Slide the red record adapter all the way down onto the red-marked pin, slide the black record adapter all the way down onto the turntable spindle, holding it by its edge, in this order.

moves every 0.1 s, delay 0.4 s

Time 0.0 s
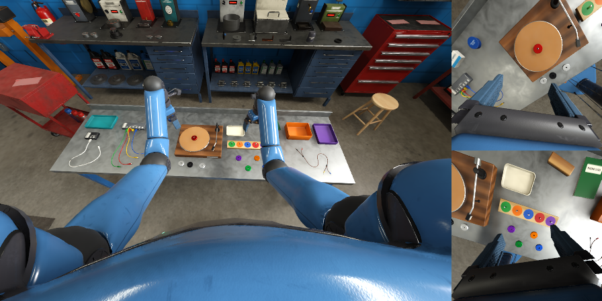C559 R539662383494599511591501543094e548632302 L430652385501600510561507421094e438621304

hold
R496500500500499500500 L497500499500499500500
R488500501501498500500 L491500498500498500500
R476501502502496501500 L482500497500497500500
R464502504503494502500 L473500496500495500500
R456502505505492502500 L465500494500493500500
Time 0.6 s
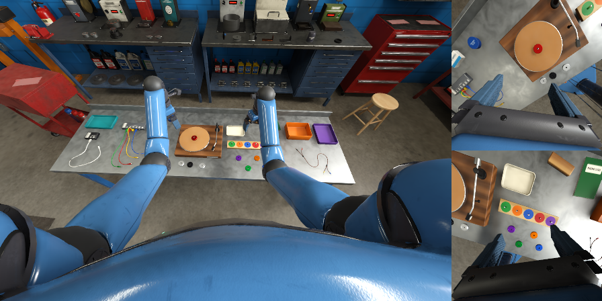C559 R538662383494599511590501543094e548632302 L430652385501600510561507421094e437621304

R452502505506492503462 L458499492500492500500
R450503504506492504500 L455499489500491500500
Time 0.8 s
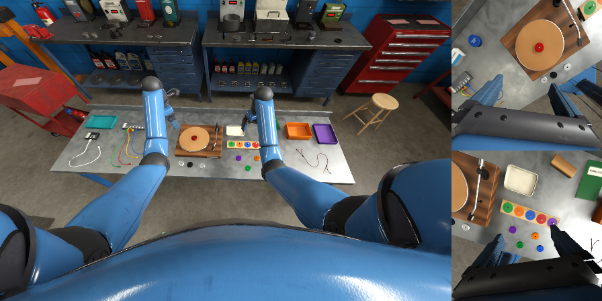C559 R533662384493599512589501546094e546632302 L426652384501600510563507423094e435621304

R450503505507493504500 L454500487500491500500
R451503505507493505500 L455500486500491500500
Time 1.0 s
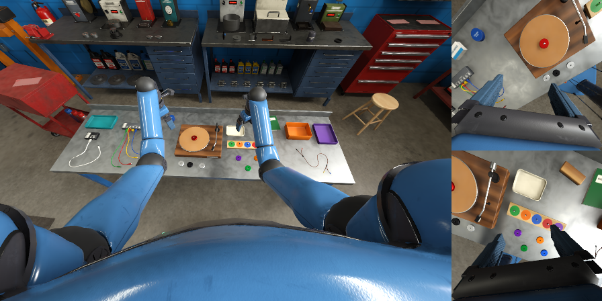C559 R524663385491598515586501551094e542631302 L419652383501600510567507426094e432621303

R451503505507493505500 L456499485500491500500
R451502505507494506500 L461499485500492501500
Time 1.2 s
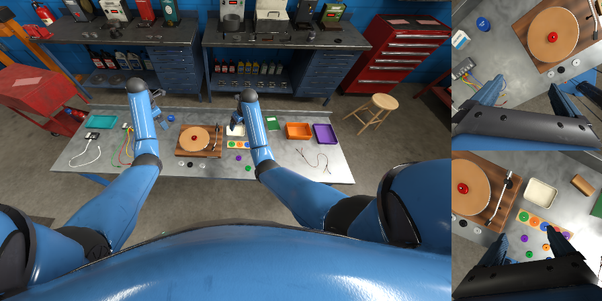C559 R513664386487597518583501556065e539631302 L409652381500600510572507431094e428621302

R451502505507494506500 L467500486500493501500
R451503506507494506500 L475500488500494500500
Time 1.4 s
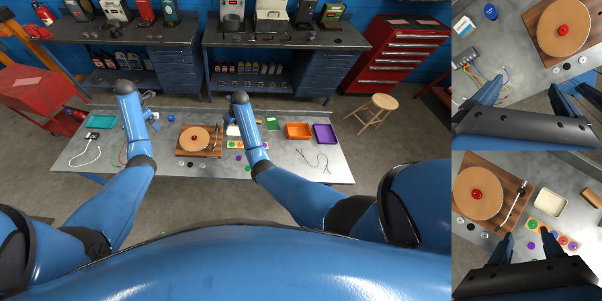C559 R501665388483596523580500561056e535631301 L398652378500600510577507436094e423621301

R451503505506494506500 L483499491500496500500
R452503505506495506500 L491499495
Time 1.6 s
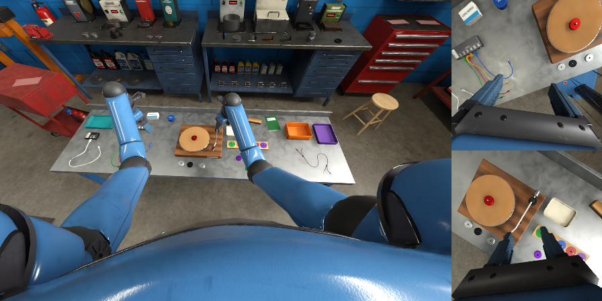C559 R490665389478594527577500564056e532630301 L389652375499599510580507441094e419621300

R452503506505495506500 L497500499
R454505505504495505500 L500500500
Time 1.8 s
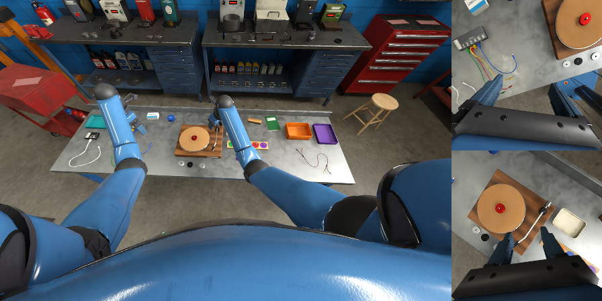C559 R479666390472591530573500568056e528629301 L383652372498599510583507445094e416621298

R457506505504496504500
R467508504503497503500
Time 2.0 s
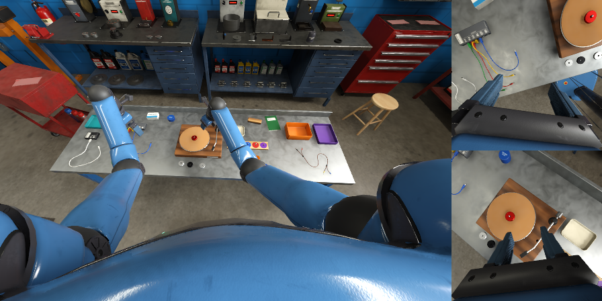C559 R468667391467589533571500571056e524626302 L381652371498599510584507446094e415621298

R479508502502498502500
R490506501
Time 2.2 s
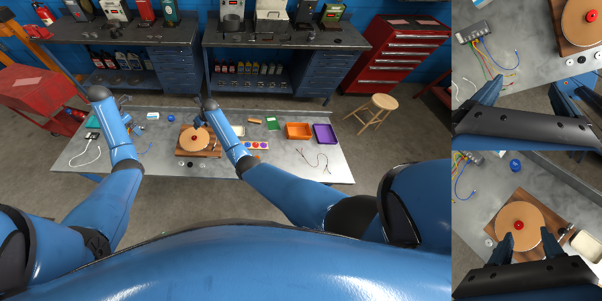C559 R460668392464587534568500573056e522625303 L381652371498599510584507446094e415621298

hold
R501500500500499500500
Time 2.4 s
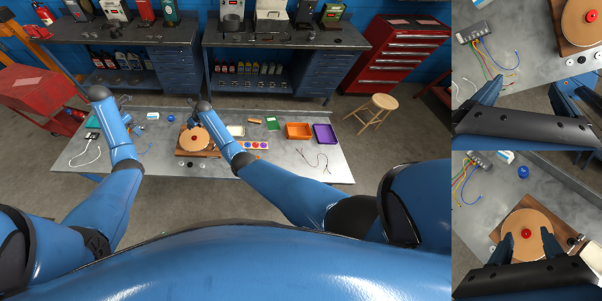C559 R450670394460585535566500575056e516619305 L381652371498599510584507446094e415621298

hold
hold
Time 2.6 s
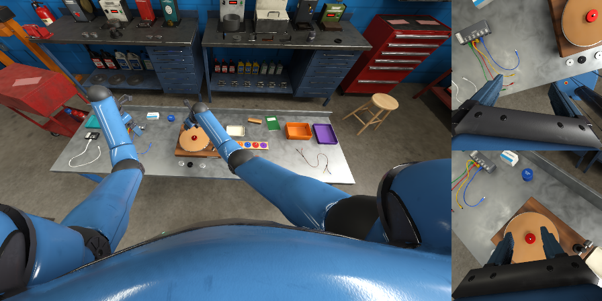C559 R447672394459584535565500576056e515618306 L381652371498599510584507446094e416621298

R500502500 L500502500
R500509500e500509500 L500509500e500509500
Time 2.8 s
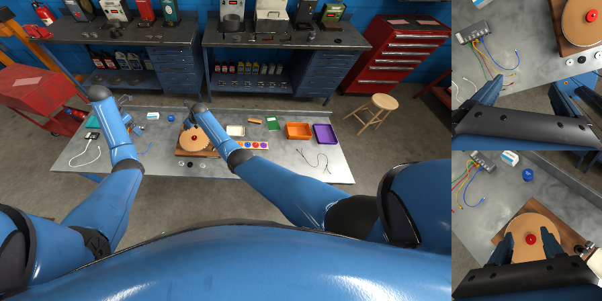C559 R447672394459584535565500576056e514617306 L381652371498599510584507446094e415621298

R501516500e501519500 L500517499e500518500
R501523500e501523500 L500522500e500522500
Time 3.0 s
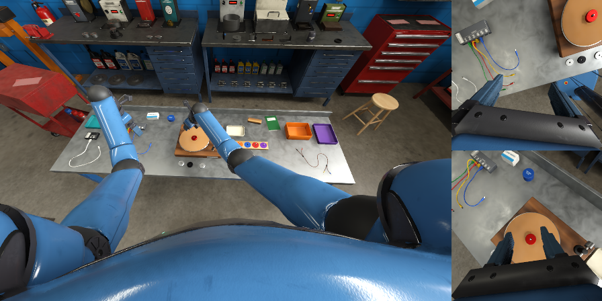C559 R447672394459584535565500576056e514617306 L381652371498599510584507446094e415621298

R500526501e500521500 L500525501e500522499
R500525500e500521500 L500525500e500522499
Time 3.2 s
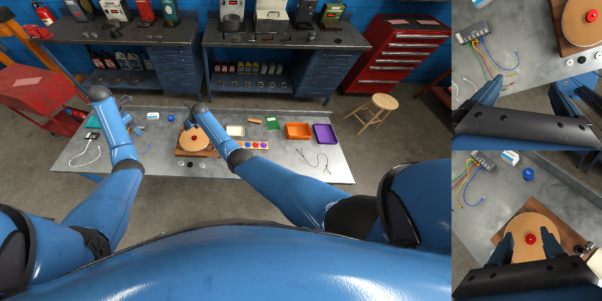C559 R447672394459584535565500576056e514617306 L381652371498599510584507446094e415620298

R500521499e500521500 L500522499e500521500
R500518499e500520500 L500519499e500520500
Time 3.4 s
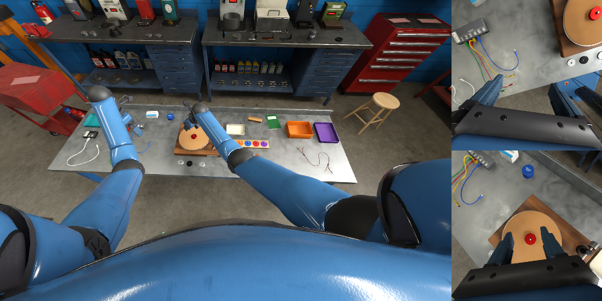C559 R447672394459584535565500576056e514617307 L381653371498599510584507446094e415621298

R500516499e500520500 L500515499e500519501
R500510500e500518499 L500509500e499515502
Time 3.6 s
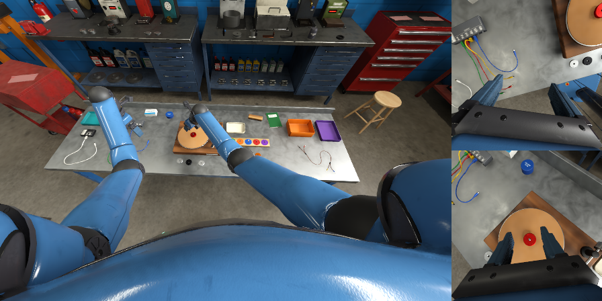C559 R447674394459584535565500576056e514617306 L381654371498600510584507446094e415621297

hold
hold
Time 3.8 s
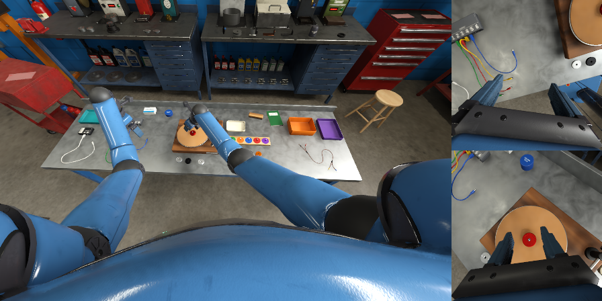C559 R447674394459584535565500576056e514617306 L381654371498600510584507446094e416621297

hold
hold
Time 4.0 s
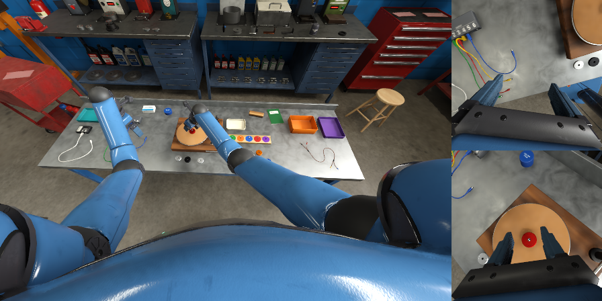C559 R447672394459584535565500576056e514617306 L381652371498599510584507446094e415621298

hold
R500504500
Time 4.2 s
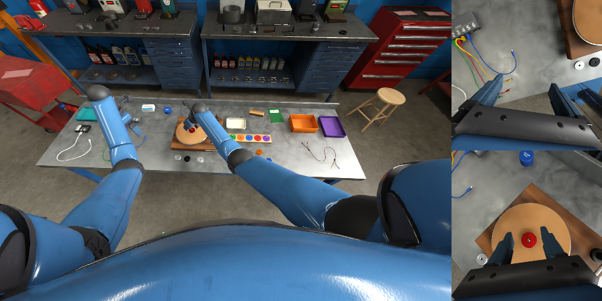C559 R447672394459584535565500576056e514617306 L381652371498599510584507446094e415620298

R500509500
R500513499
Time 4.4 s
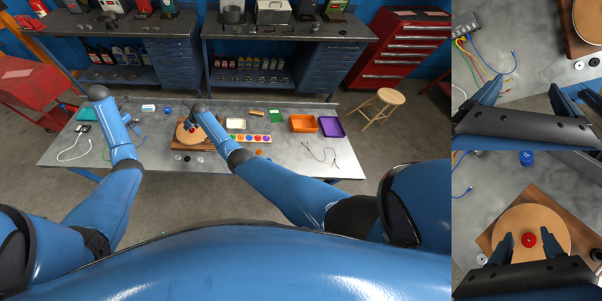C559 R447672394459584535565500576056e514617306 L381652371498599510584507446094e415621298

R501515499
R501513499
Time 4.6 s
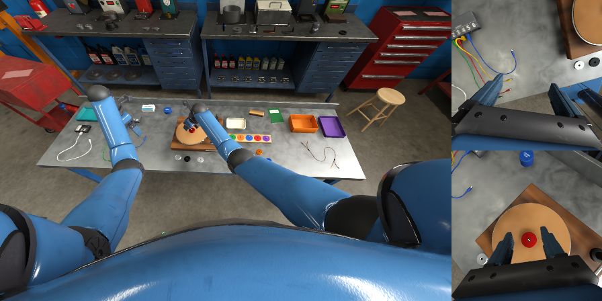C559 R447672394459584535565500576056e514617307 L381652371498599510584507446094e415621298

R500509500500501500460
R500505500500500500460
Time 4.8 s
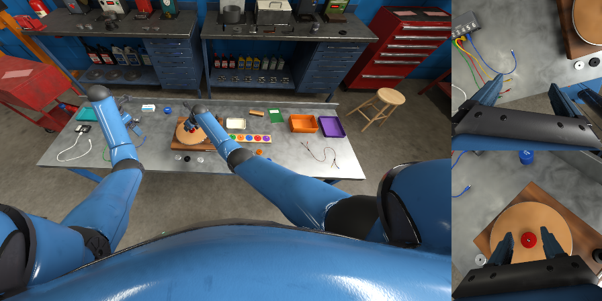C559 R447675394459584535565500576056e514617307 L381652371498599510584507446094e415621298

R500502500500500500460
R500500500500500500460
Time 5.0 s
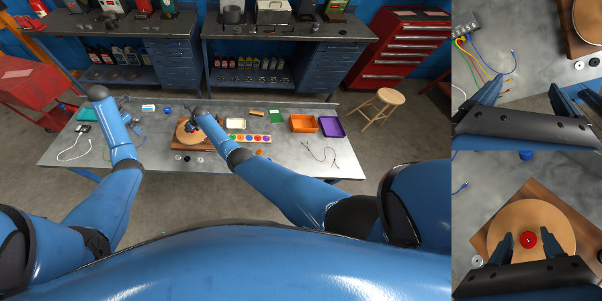C559 R447678394459584535565500576056e514617307 L381652371498599510584507446094e415621298

R500499499500500500490
R500499499500500500490
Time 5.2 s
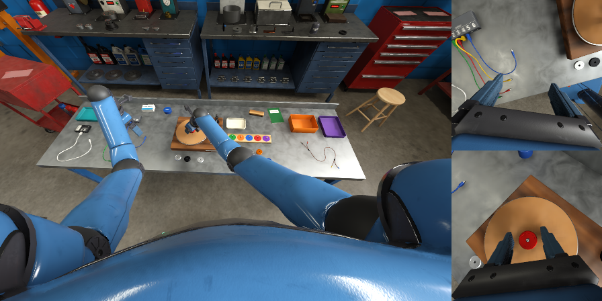C559 R447680394459585535565500576053e514616307 L381652371498599510584507446094e415621298

R500500499500500500490
hold
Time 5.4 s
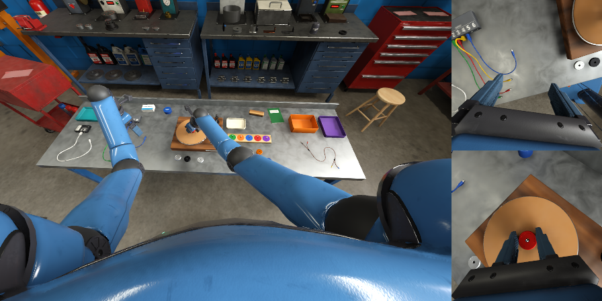C559 R447680394459584535565500576036e514616307 L381652371498599510584507446094e415621298

hold
hold
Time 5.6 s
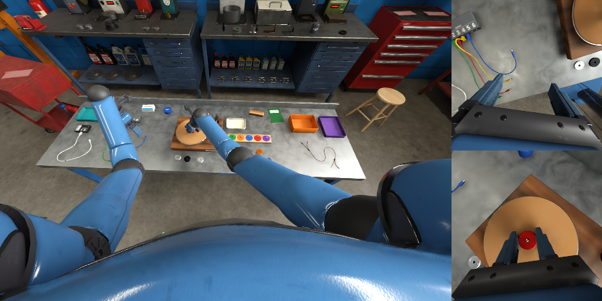C559 R447680394459584535565500576036e514616307 L381652371498599510584507446094e415621298

hold
R500496499
R500492499
R500487499
R501484499
R509481498500501500500
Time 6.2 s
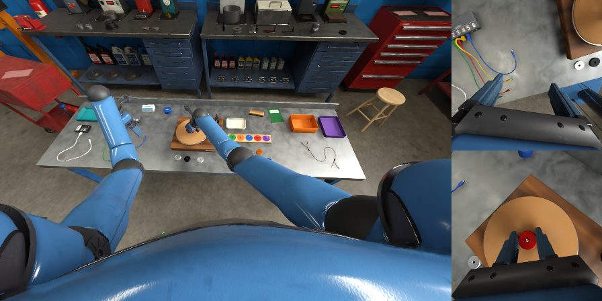C559 R447680394459584535565500576036e514616307 L381652371498599510584507446094e415621298

R520480498500503500500
R534484497500504500500
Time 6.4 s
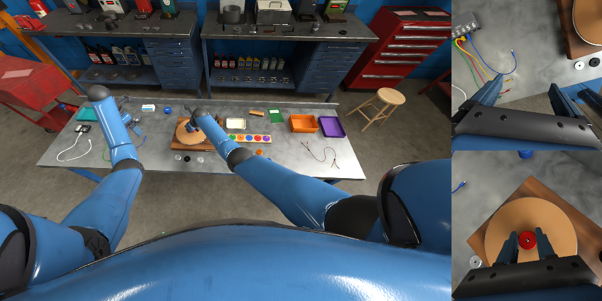C559 R447678394459585535565500576036e514617306 L381652371498599510584507446094e415621298

R546490496500506500500
R553495495500507501500
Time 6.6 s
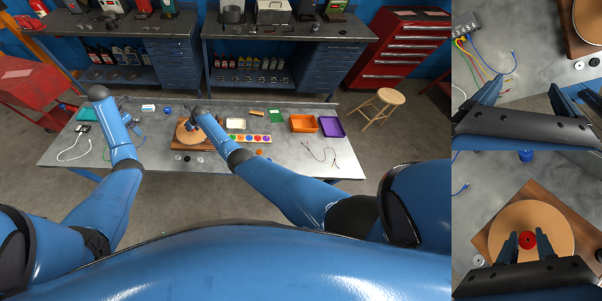C559 R448674393459584535565500576036e515619305 L381652371498599510584507446094e415621298

R555498495500507500500
R555500495500508500500
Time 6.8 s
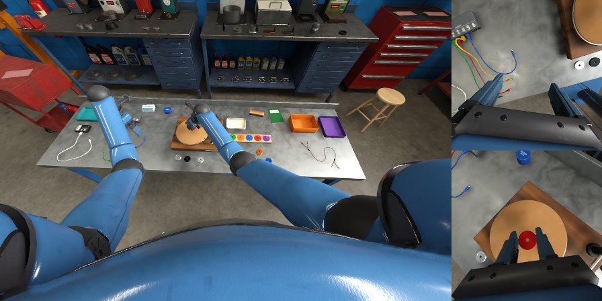C559 R453669393460584536567500574036e520624303 L381652371498599510584507446094e415621298

R554501495500508500500
R554501495500508499500
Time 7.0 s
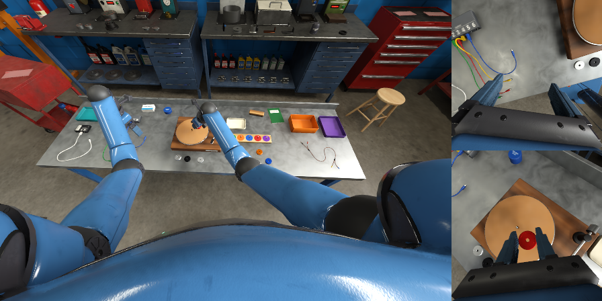C559 R464668392462584538571500571036e526630298 L381652371498599510584507446094e415621298

R555500495500509499500
R555500495500510500500
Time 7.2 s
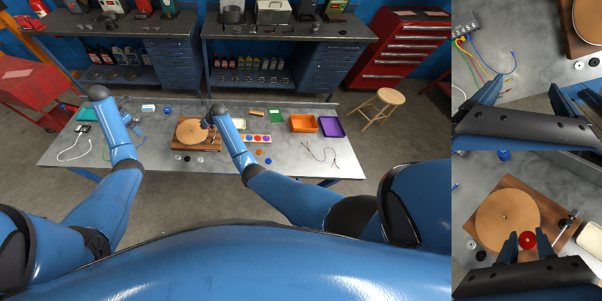C559 R476667391464584540574500567036e532634294 L381652371498599510584507446094e415621298

R555501495499510500500
R555501495500510500500
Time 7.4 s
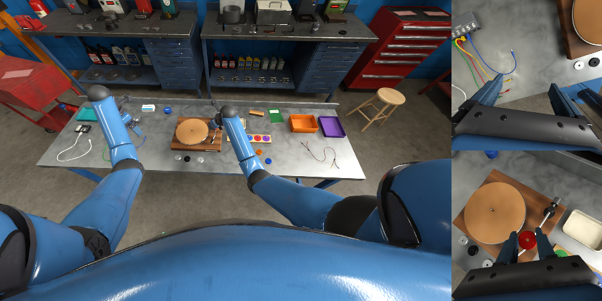C559 R485667390465584542577500563036e534636292 L381652371498599510584507446094e415621298

R554500495500510500500
R554501495500511499500
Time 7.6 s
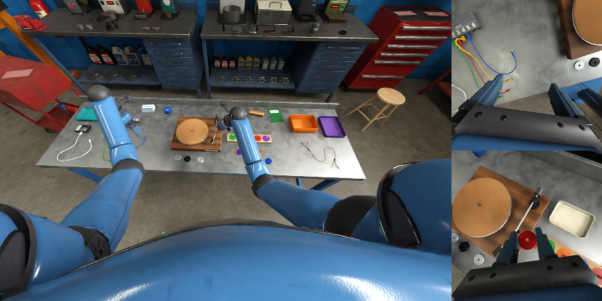C559 R501667388470584545583500556036e542641287 L381652371498599510584507446094e415621298

R554503495500511499500
R552509494500510500500
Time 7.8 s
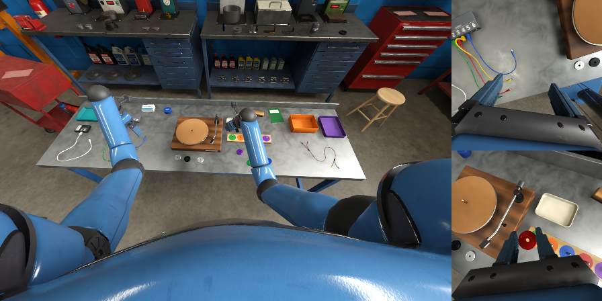C559 R513667387473584547587501550036e545642284 L381652371498599510584507446094e415621298

R548516495500510500500
R539525496500508500500
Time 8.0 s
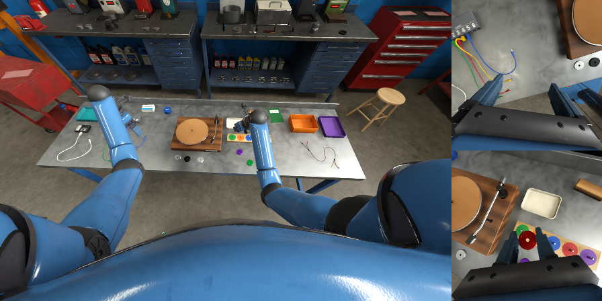C559 R525667386476584549590501543036e549644281 L381652371498599510584507446094e415621298

R527531497500506499500
R514528498
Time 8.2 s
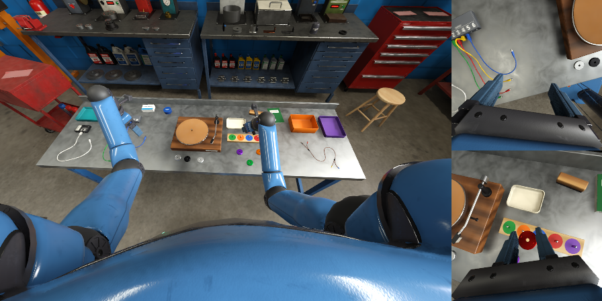C559 R537669384481584551594500535036e552645278 L381652371498599510584507446094e415621298

R505520499500501500500
R501511499
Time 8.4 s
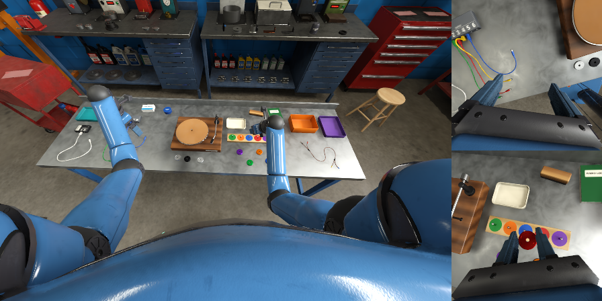C559 R547673383484584552596501529036e554646275 L381652371498599510584507446094e415621298

hold
hold
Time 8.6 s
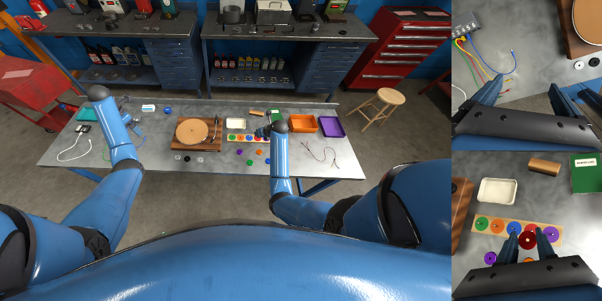C559 R552680382486584552597500525036e554646273 L381652371498599510584507446094e415621298

R500499500
hold
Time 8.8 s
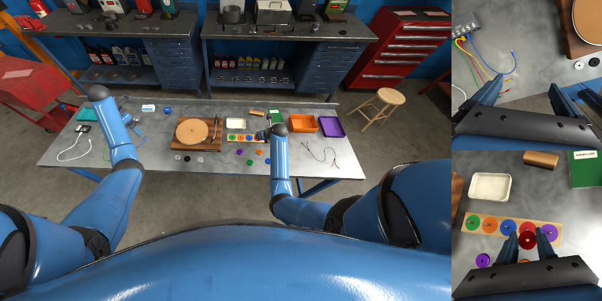C559 R553684382486584552597500525036e554647273 L381652371498599510584507446094e415621298

R500500502
R499500504
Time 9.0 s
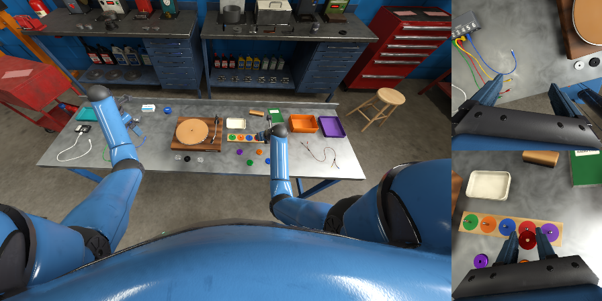C559 R553684382486584552597500525036e554647273 L381652371498599510584507446094e415621298

R498500505
R499500505
R499500505
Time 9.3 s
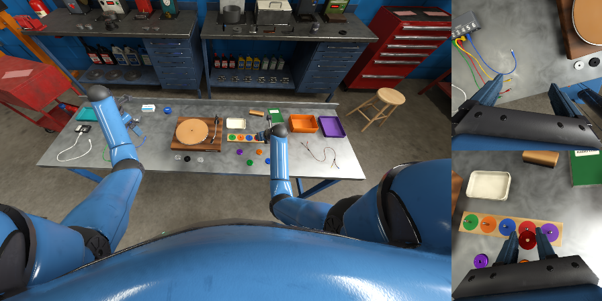C559 R553684382486584552597500525036e554647273 L381652371498599510584507446094e415621298

R499500505
R499500505
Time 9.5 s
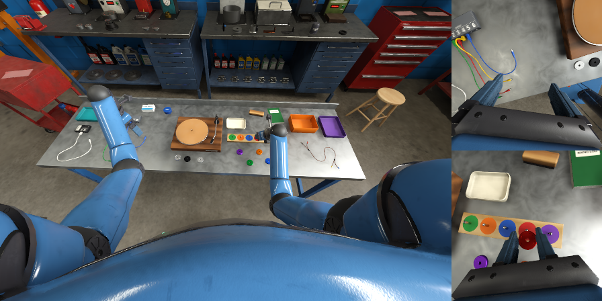C559 R552685384486584552597500525036e554646274 L381652371498599510584507446094e415621298

R498500505
R498501504
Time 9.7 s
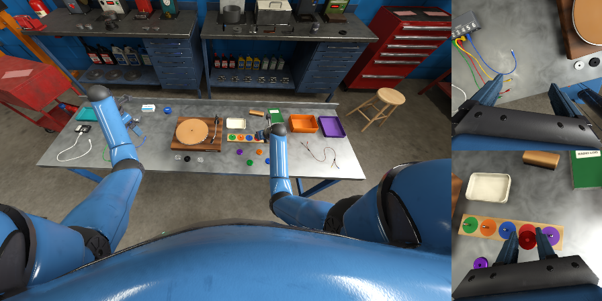C559 R552685385486584552597500525036e554646275 L381652371498599510584507446094e415621298

R499501504
R499502504
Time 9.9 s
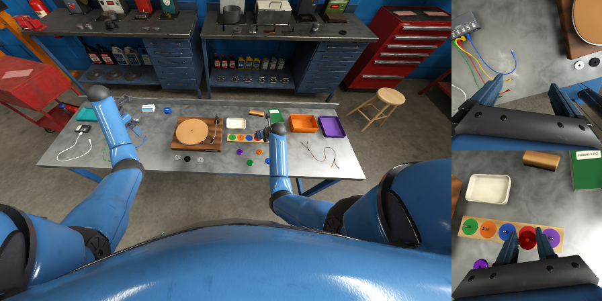C559 R552685386486584552597500525036e554645277 L381652371498599510584507446094e415621298

R499503502
R500504500
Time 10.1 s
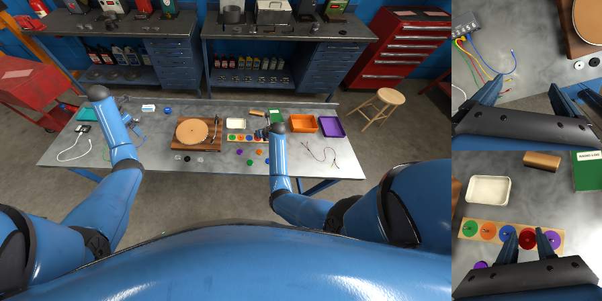C559 R551685387486584552597501525036e554645277 L381652371498599510584507446094e415621298

R500505500
R500505500
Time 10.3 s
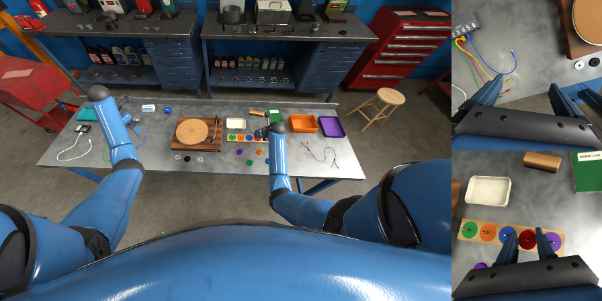C559 R551686388486584552597500525036e554645278 L381652371498599510584507446094e415621298

R500504500
R500505499
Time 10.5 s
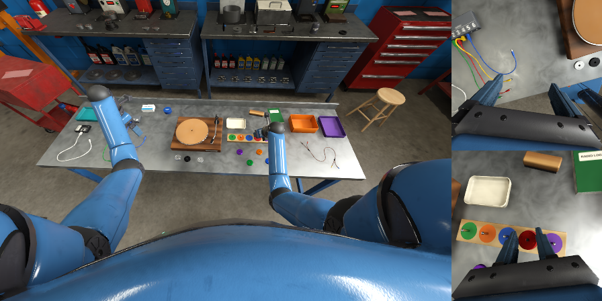C559 R551687388486584552597500525036e554645278 L381652371498599510584507446094e415621298

R500505499
R500505500
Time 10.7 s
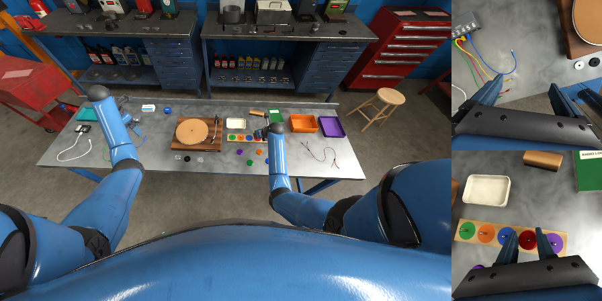C559 R551688389486584552597500525036e554645278 L381652371498599510584507446094e415621298

R500505500
R500504500
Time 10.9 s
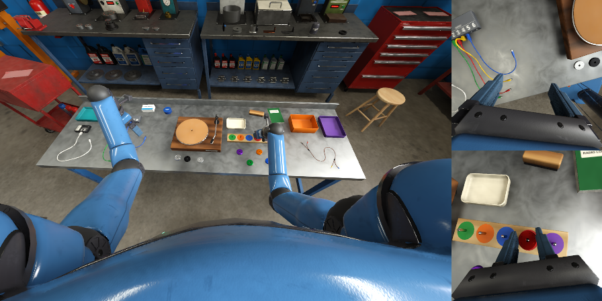C559 R551689388486584552597500525036e554645278 L381652371498599510584507446094e415621298

R500504500
hold
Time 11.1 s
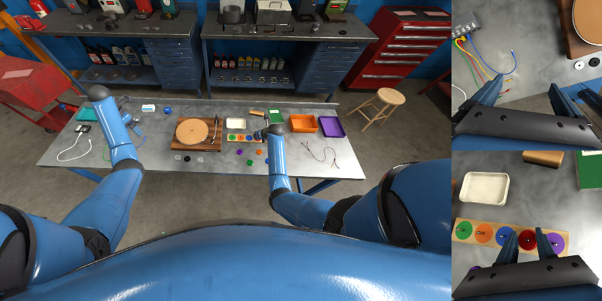C559 R551690388486584552597500525036e554645278 L381652371498599510584507446094e415621298

hold
R500501500500500500510
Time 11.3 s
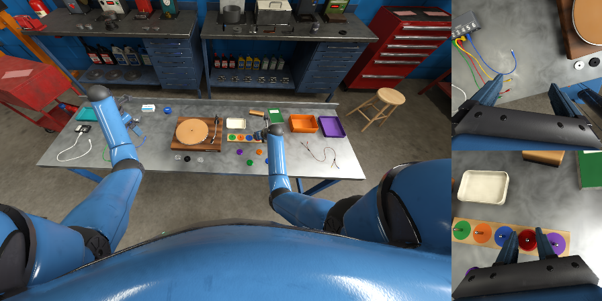C559 R551691388486584552597500525036e554645278 L381652371498599510584507446094e415621298

hold
hold
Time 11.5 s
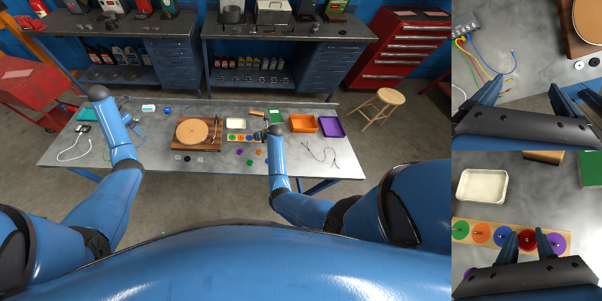C559 R551692389486584552597500525036e554645278 L381652371498599510584507446094e415621298

hold
hold
hold
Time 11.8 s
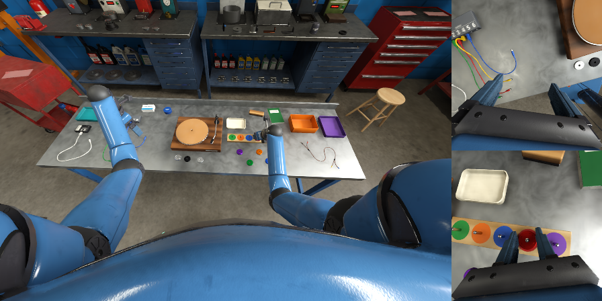C559 R551692389486584552597500525041e554645278 L381652371498599510584507446094e415621298

R501497500 L507501498
R501493500 L516503496501499499500
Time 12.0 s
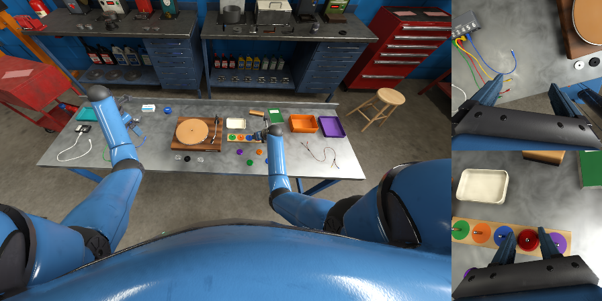C559 R551692389487584552597500525046e554645278 L381652371498599510584507446094e415621298

R500488500 L528505493503498499500
R500484499 L538506490505498498460
R500476497 L544508487507496497460
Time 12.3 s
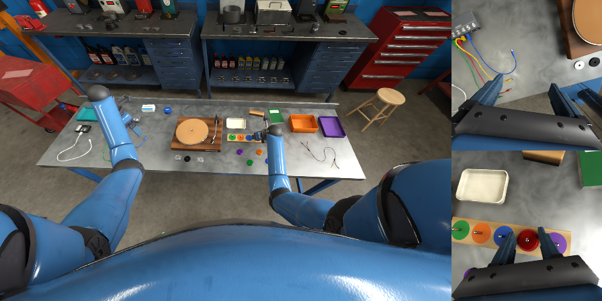C559 R551692388487584552597500525046e554645278 L382652371498599510584507446094e416621297

R501468494 L547508487508495497460
R500463487 L547509487508494496460
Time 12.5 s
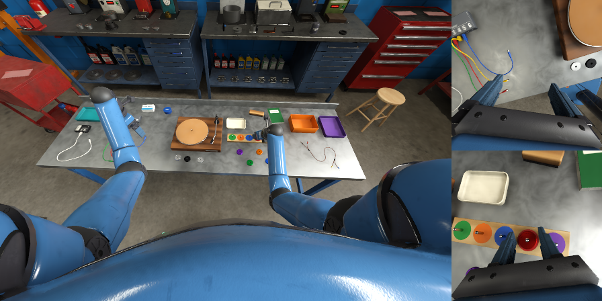C559 R551689388486584552597500525046e554645278 L388653369499599512585507448094e419625294

R500461478 L546510487508493495473
R500465471 L546511488508494494500
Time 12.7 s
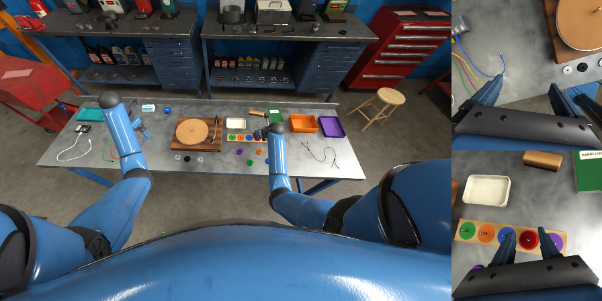C559 R551684388486584552597500525046e554645278 L397655366500598517586509450088e424631289

R500473469 L546514488508494494500
R500483475 L544518488508494494500
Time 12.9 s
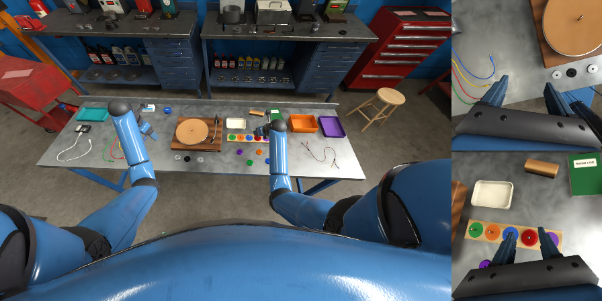C559 R551676385486584552597500525046e554645277 L408657364502597524589509455060e430637282

R500491483 L541523488507494494500
R500497491 L536529490507494494500
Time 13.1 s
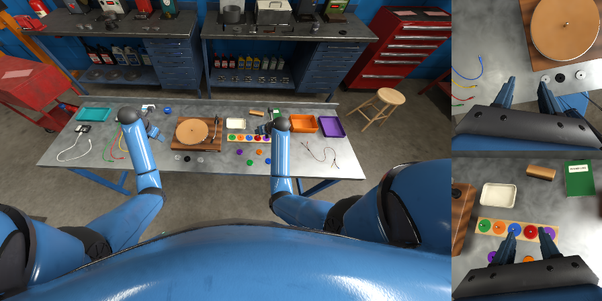C559 R551668379487584552597500525046e554646273 L418659361505595530591508460047e434641275

L530534492506494494500
R500500500 L522538494505494495500
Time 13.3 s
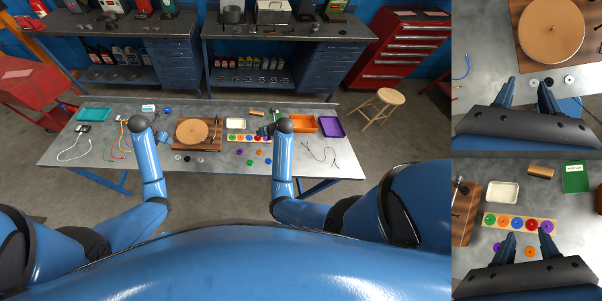C559 R551664374487584553597500525046e554647272 L426662359506594535593507464047e437643271

L514538496504495496500
L507530497503497498500
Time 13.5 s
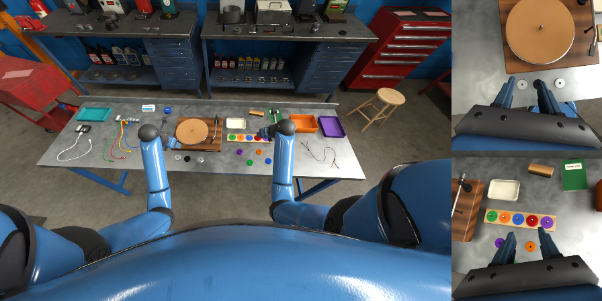C559 R551663371486584552597500525046e554648269 L437670356509591541595504470047e442648259

L502519499
L500509500
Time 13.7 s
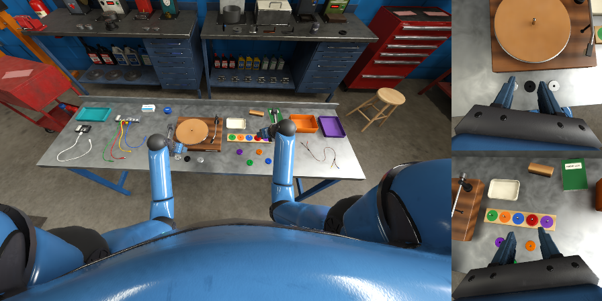C559 R551663371486584552597500525046e554648268 L442678354511589545597501475047e443649252

hold
hold
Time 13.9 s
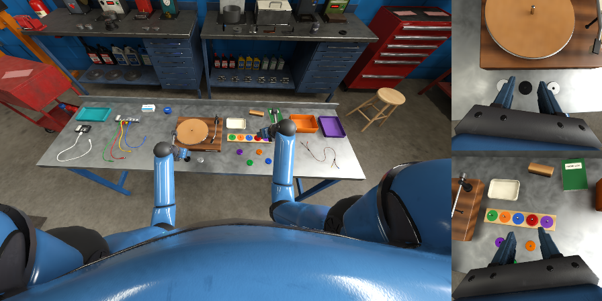C559 R551663371486584552597500525046e554648268 L444684354511588547597500477047e444649249

hold
L500505500
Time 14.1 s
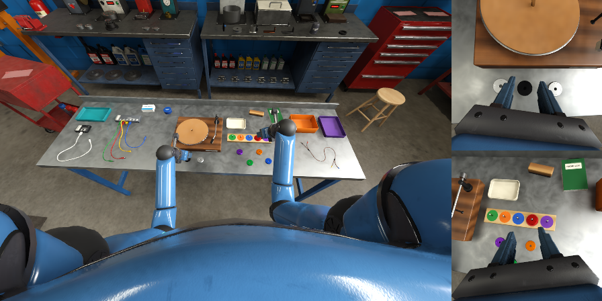C559 R551663371486584552597500525046e554648269 L444687354511587548597500477047e444650247

L500510500
R500500500 L501513500
L501515501
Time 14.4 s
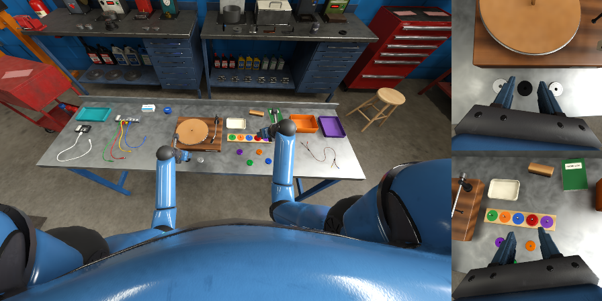C559 R551663371486584552597500525046e554648268 L444688354511587548597500477047e444650247

L500513500
L500509500500500499460
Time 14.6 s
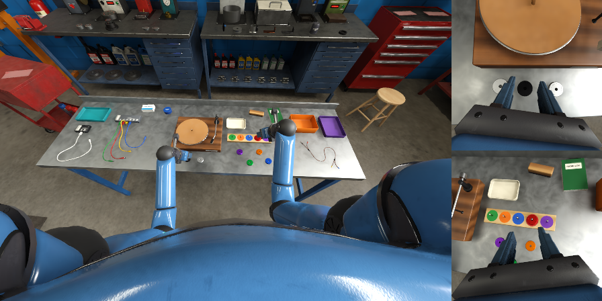C559 R551663371486584552597500525046e554648269 L444689354511587548597500477047e444650247

L500505500500499499460
L500501500500500500460
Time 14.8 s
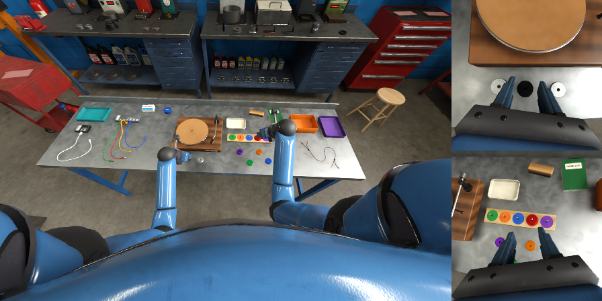C559 R551663371486584552597500525046e554648269 L444691354511587548597500477047e444650247

L500500499
hold
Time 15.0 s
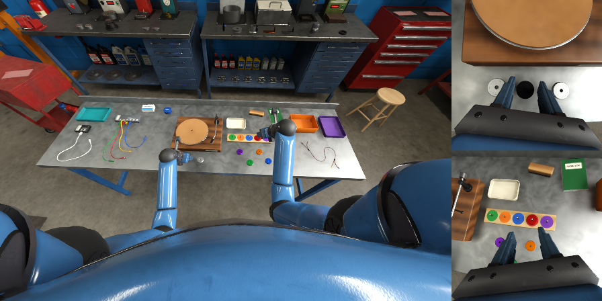C559 R551663371486584552597500525046e554648268 L444695354511587548597500477047e444650246

L500500500500500500463
hold
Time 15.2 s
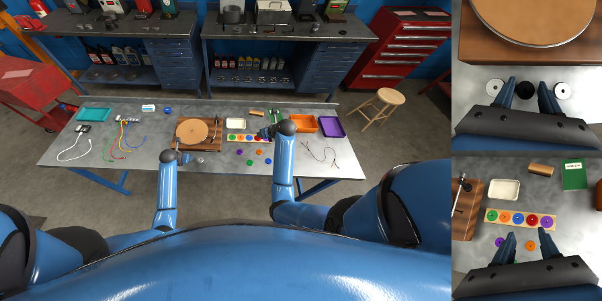C559 R551663371486584552597500525046e554648268 L444696354512587548598499478047e444650247

hold
hold
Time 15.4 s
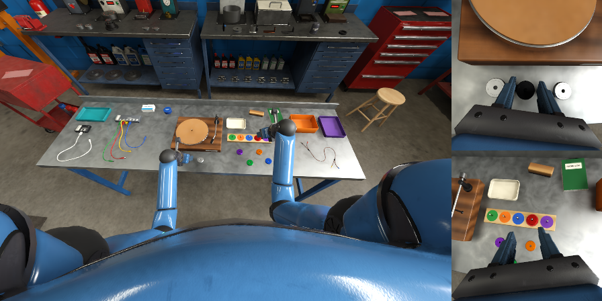C559 R551663371486584552597500525046e554648269 L444696354512587548597500477037e444650246

hold
L500496500
L500492500
L500487500
L500483500
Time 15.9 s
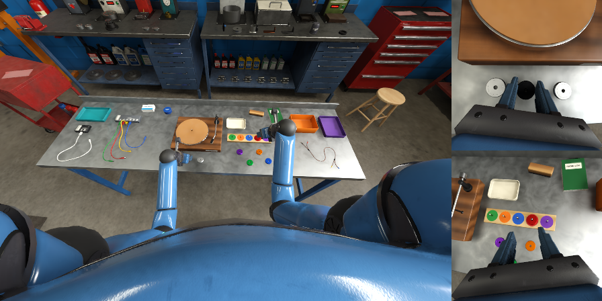C559 R551663371486584552597500525046e554648269 L444696354511587548597500477037e444650247

L500479500
L500476500
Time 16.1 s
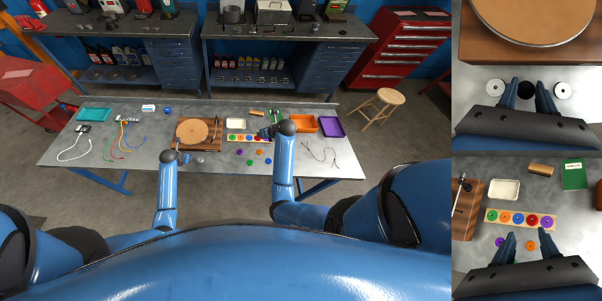C559 R551663371486584552597500525046e554648268 L444695354512587548597500477037e444650247

L500470503
L501465508
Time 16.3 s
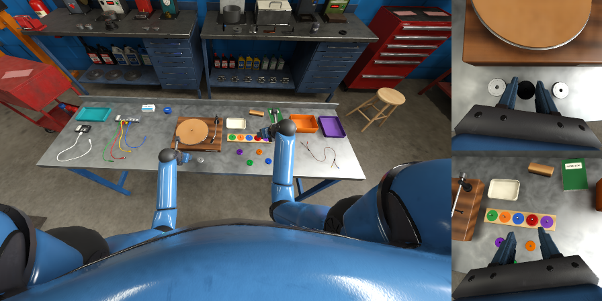C559 R551663371486584552597500525046e554648268 L444692354511587548597500477037e444650247

L503466518
L504471528500501500500
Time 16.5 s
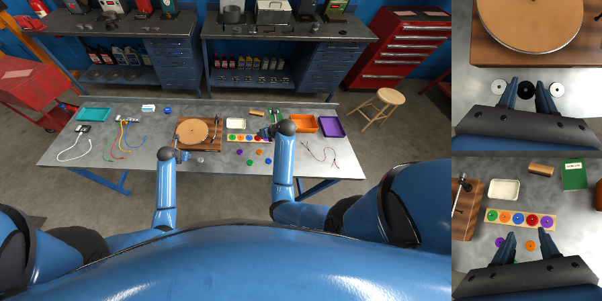C559 R551663371486584552597500525046e554648269 L444688354511587548597500477037e444650247

L505480538
L506488545500501500500
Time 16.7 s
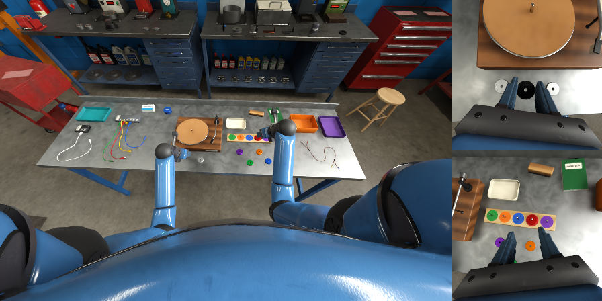C559 R551663371486584552597500525046e554648269 L444680355511587548597500477037e444649251

L506495547500502500500
L506499547
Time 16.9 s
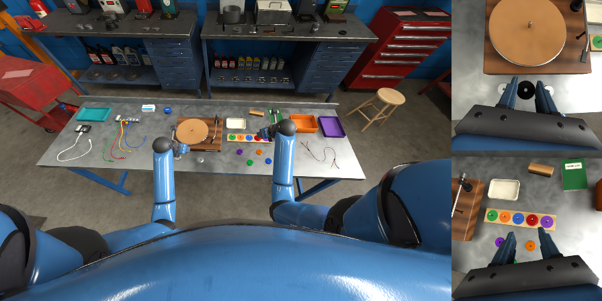C559 R551663371486584552597500525046e554648269 L445672360512587548597500477037e443648259

L506503544501501500500
L505507539
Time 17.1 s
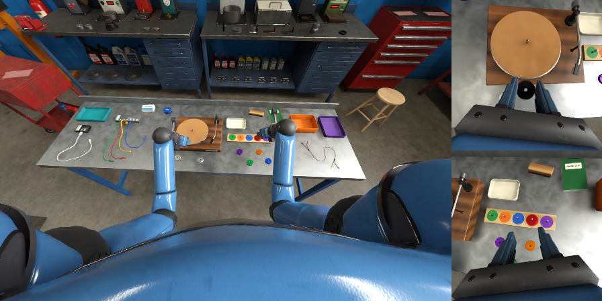C559 R551663371486584552597500525046e554648269 L446669369512587547597500476037e443645269

L503510526
L501510513
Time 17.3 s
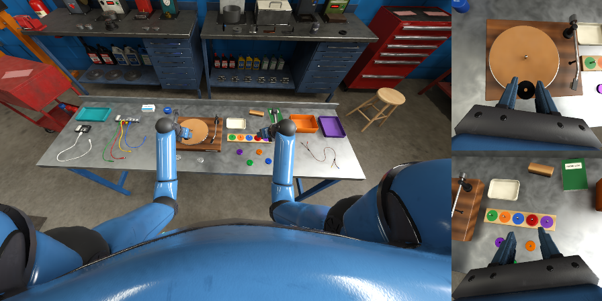C559 R551663371486584552597500525046e554648268 L448668379513587547597499475037e443641278

L500507504
L500502501
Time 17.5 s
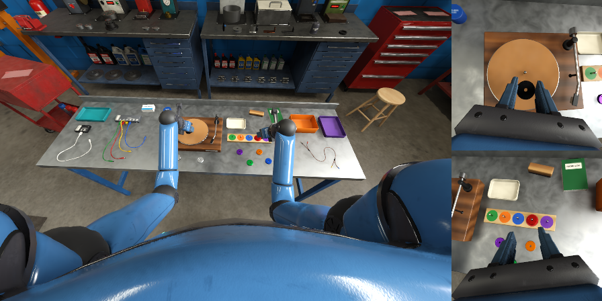C559 R551663371486584552597500525046e554648268 L449669389513587547597499474037e444636286

hold
hold
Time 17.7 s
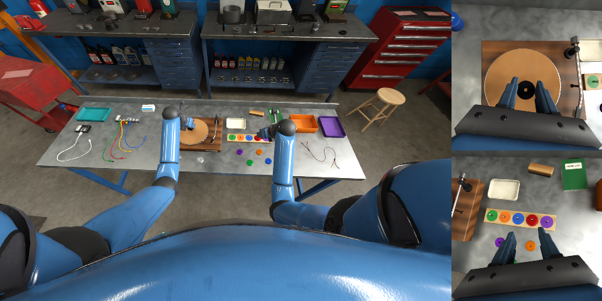C559 R551663371486584552597500525046e554648268 L450672394513587547597499474037e444635288

hold
L500501500
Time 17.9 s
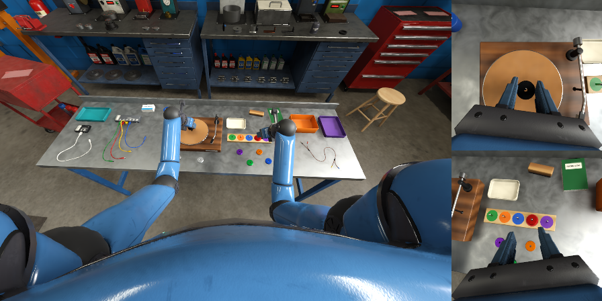C559 R551663371486584552597500525046e554648268 L450673395513587547597500474037e444635288

L500503500
L500505500
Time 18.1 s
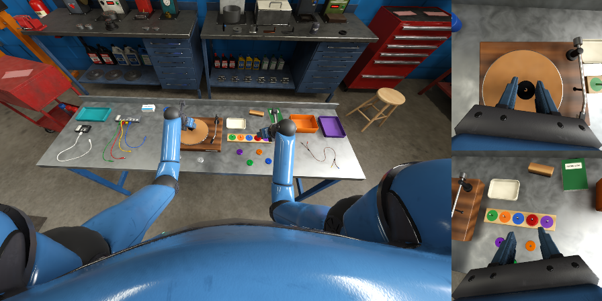C559 R551663371486584552597500525046e554648269 L450673395513587547597500474037e444635288

L500505500
L500504500
L500504500
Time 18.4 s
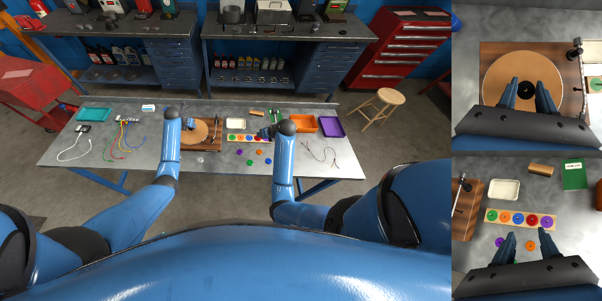C559 R551663371486584552597500525046e554648268 L450673395513587547597500474037e444635288

L500505500
L500505500
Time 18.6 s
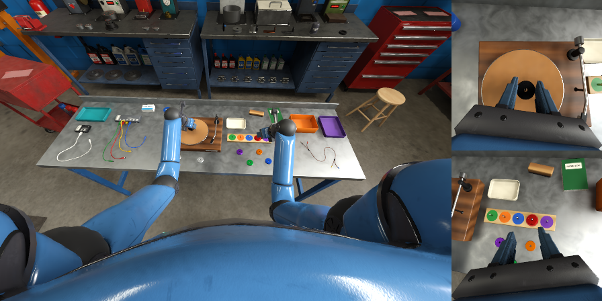C559 R551663371486584552597500525046e554648268 L450675395513587547597500474037e444635288

L500504499
L500504500
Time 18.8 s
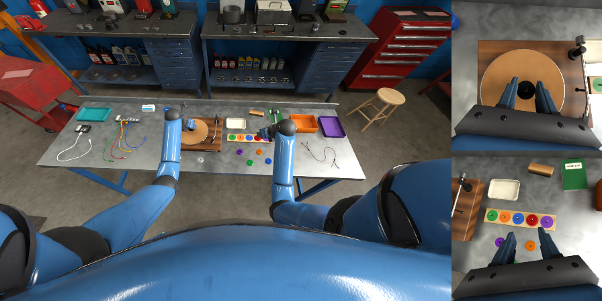C559 R551663371486584552597500525046e554648268 L450675395513587547597500474037e444635288

L500505500
L500505500
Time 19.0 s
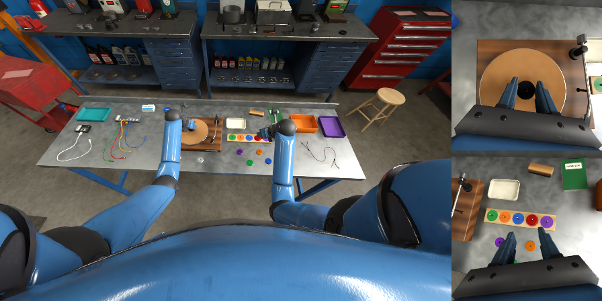C559 R551663371486584552597500525046e554648268 L450677395513587547597500474037e444635288

L500504500
L500503500
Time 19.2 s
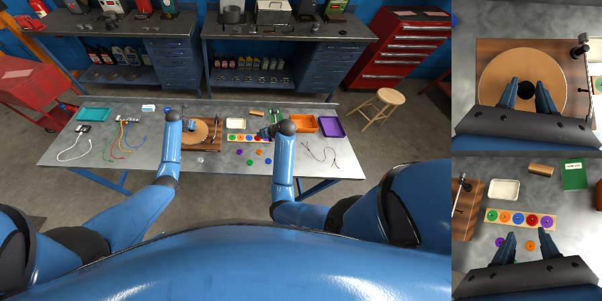C559 R551663371486584552597500525046e554648269 L450678395513587547597500474037e444635288

L500502500
hold
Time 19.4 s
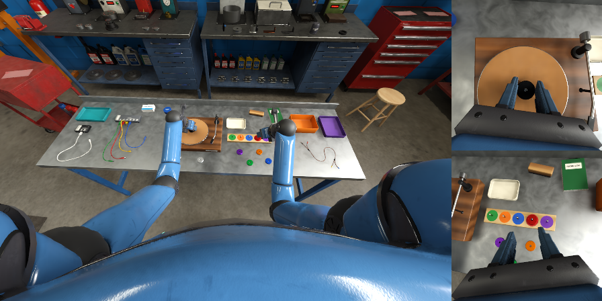C559 R551663371486584552597500525046e554648268 L450679395513587547597500474037e444635288

hold
L500501500500501500510
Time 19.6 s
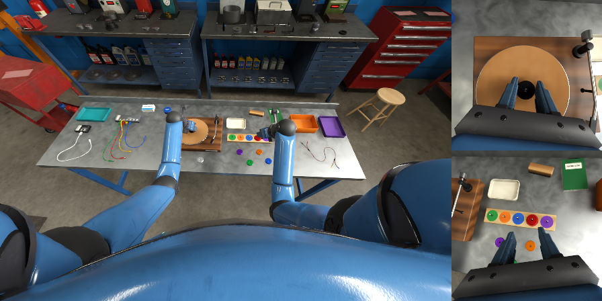C559 R551663371486584552597500525046e554648268 L450680395513587547597500474037e444635288

hold
L500501500500500500500
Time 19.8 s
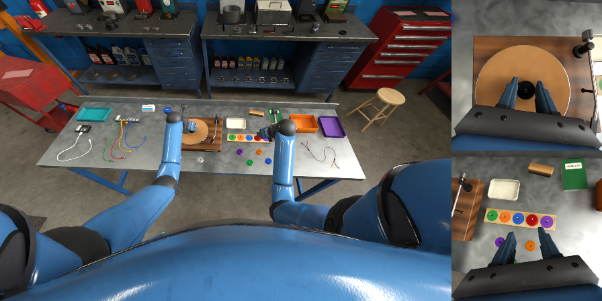C559 R551663371486584552597500525046e554648269 L450680395513587547597500474037e444635288

hold
hold
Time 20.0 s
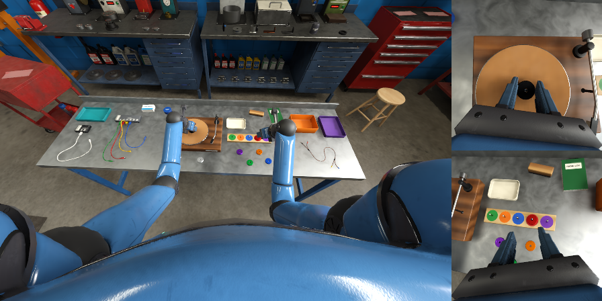C559 R551663371486584552597500525046e554648269 L450680395513587547596500473037e444635288

hold
hold
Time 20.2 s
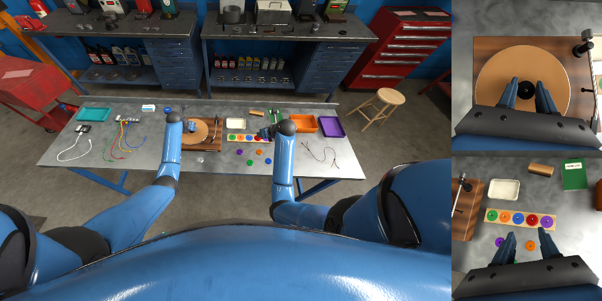C559 R551663371486584552597500525046e554648269 L450680395513587547596500473037e444635288

hold
L500498499
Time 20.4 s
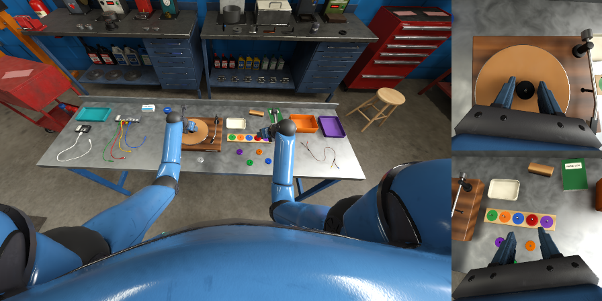C559 R551663371486584552597500525046e554648269 L450680395513587547596500473047e444635288

L500494499500500500540
L500488500500500500540
L499483500500500500540
L498475497500499500540
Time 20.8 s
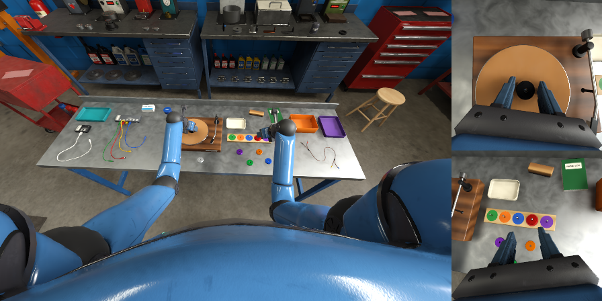C559 R551663371486584552597500525046e554648269 L450680395513587547596500473047e444635287

L495467494500499500540
L487463485500498500530
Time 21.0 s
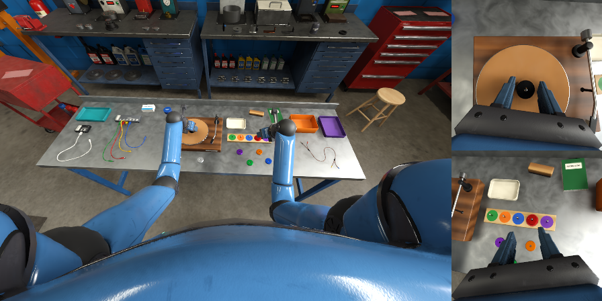C559 R551663371486584552597500525046e554648268 L450678395513587547596500473047e444635287

L479463476500496500500
L475470470500495500500
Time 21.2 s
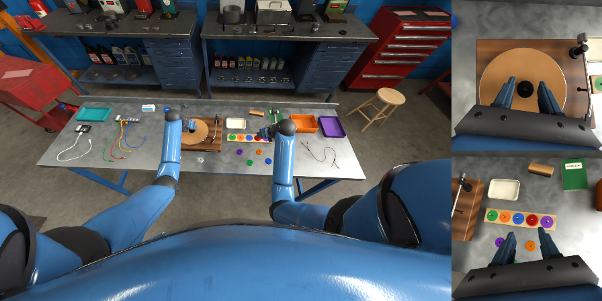C559 R551663371486584552597500525046e554648268 L450674395513587547596500474057e444635288

L474478469499495500500
L480487475499496500500
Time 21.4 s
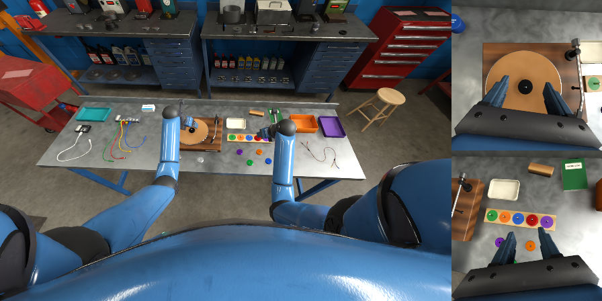C559 R551663371486584552597500525046e554648268 L448666393512587548597500475085e443636287

L487493484500497500500
L493497492
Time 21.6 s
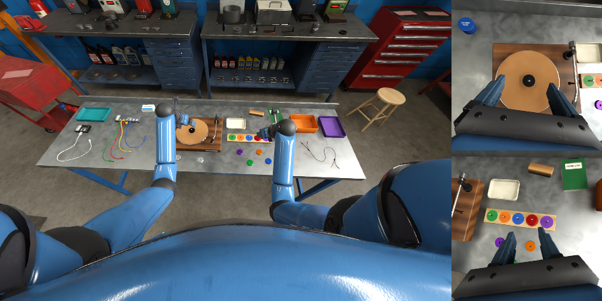C559 R551663371486584552597500525046e554648268 L443658387511587549598500478094e441638283

hold
L500500500
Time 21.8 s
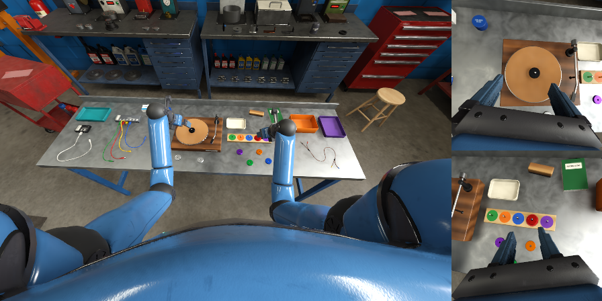C559 R551663371486584552597500525046e554648269 L437654380509587549598500482094e440639281

hold
hold
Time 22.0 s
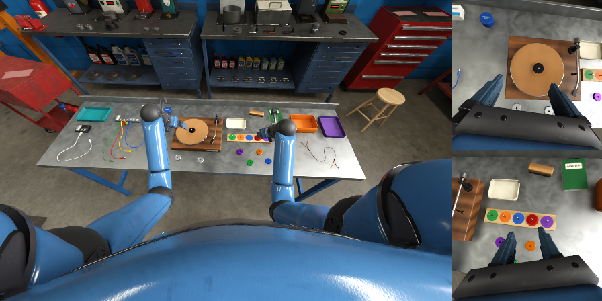C559 R551663371486584552597500525046e554648269 L435653378508587549599500484094e440640280

hold
hold
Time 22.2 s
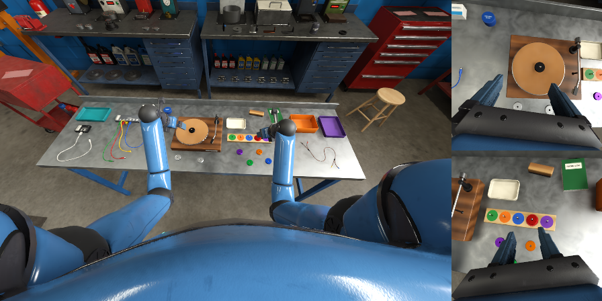C559 R551663371486584552597500525046e554648268 L435653377508587549599500484094e439640279

hold
hold
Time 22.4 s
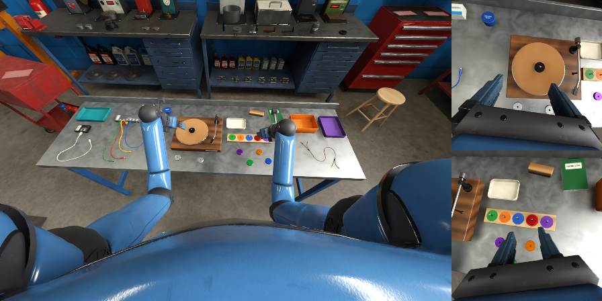C559 R551663371486584552597500525046e554648268 L434653377508587549599500484094e439640279

hold
hold
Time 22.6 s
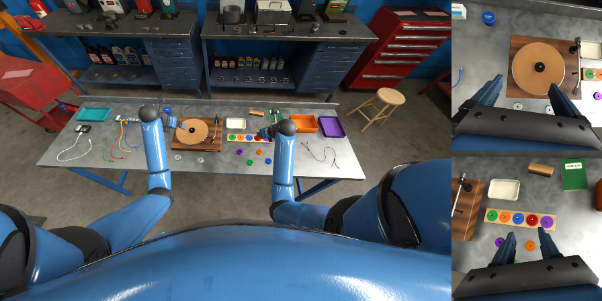C559 R551663371486584552597500525046e554648269 L435653377508587549599500484094e439640279

hold
hold
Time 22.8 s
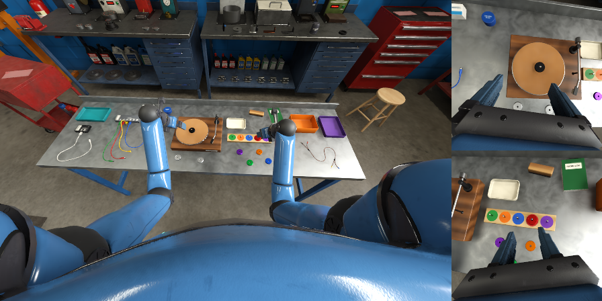C559 R551663371486584552597500525046e554648269 L435653377508587549599500484094e439640279

hold
hold
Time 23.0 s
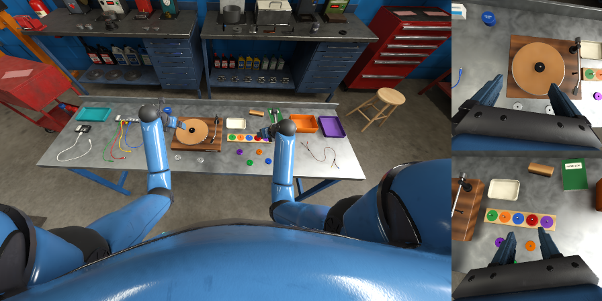C559 R551663371486584552597500525046e554648268 L435653377508587549599500484094e439640279

done
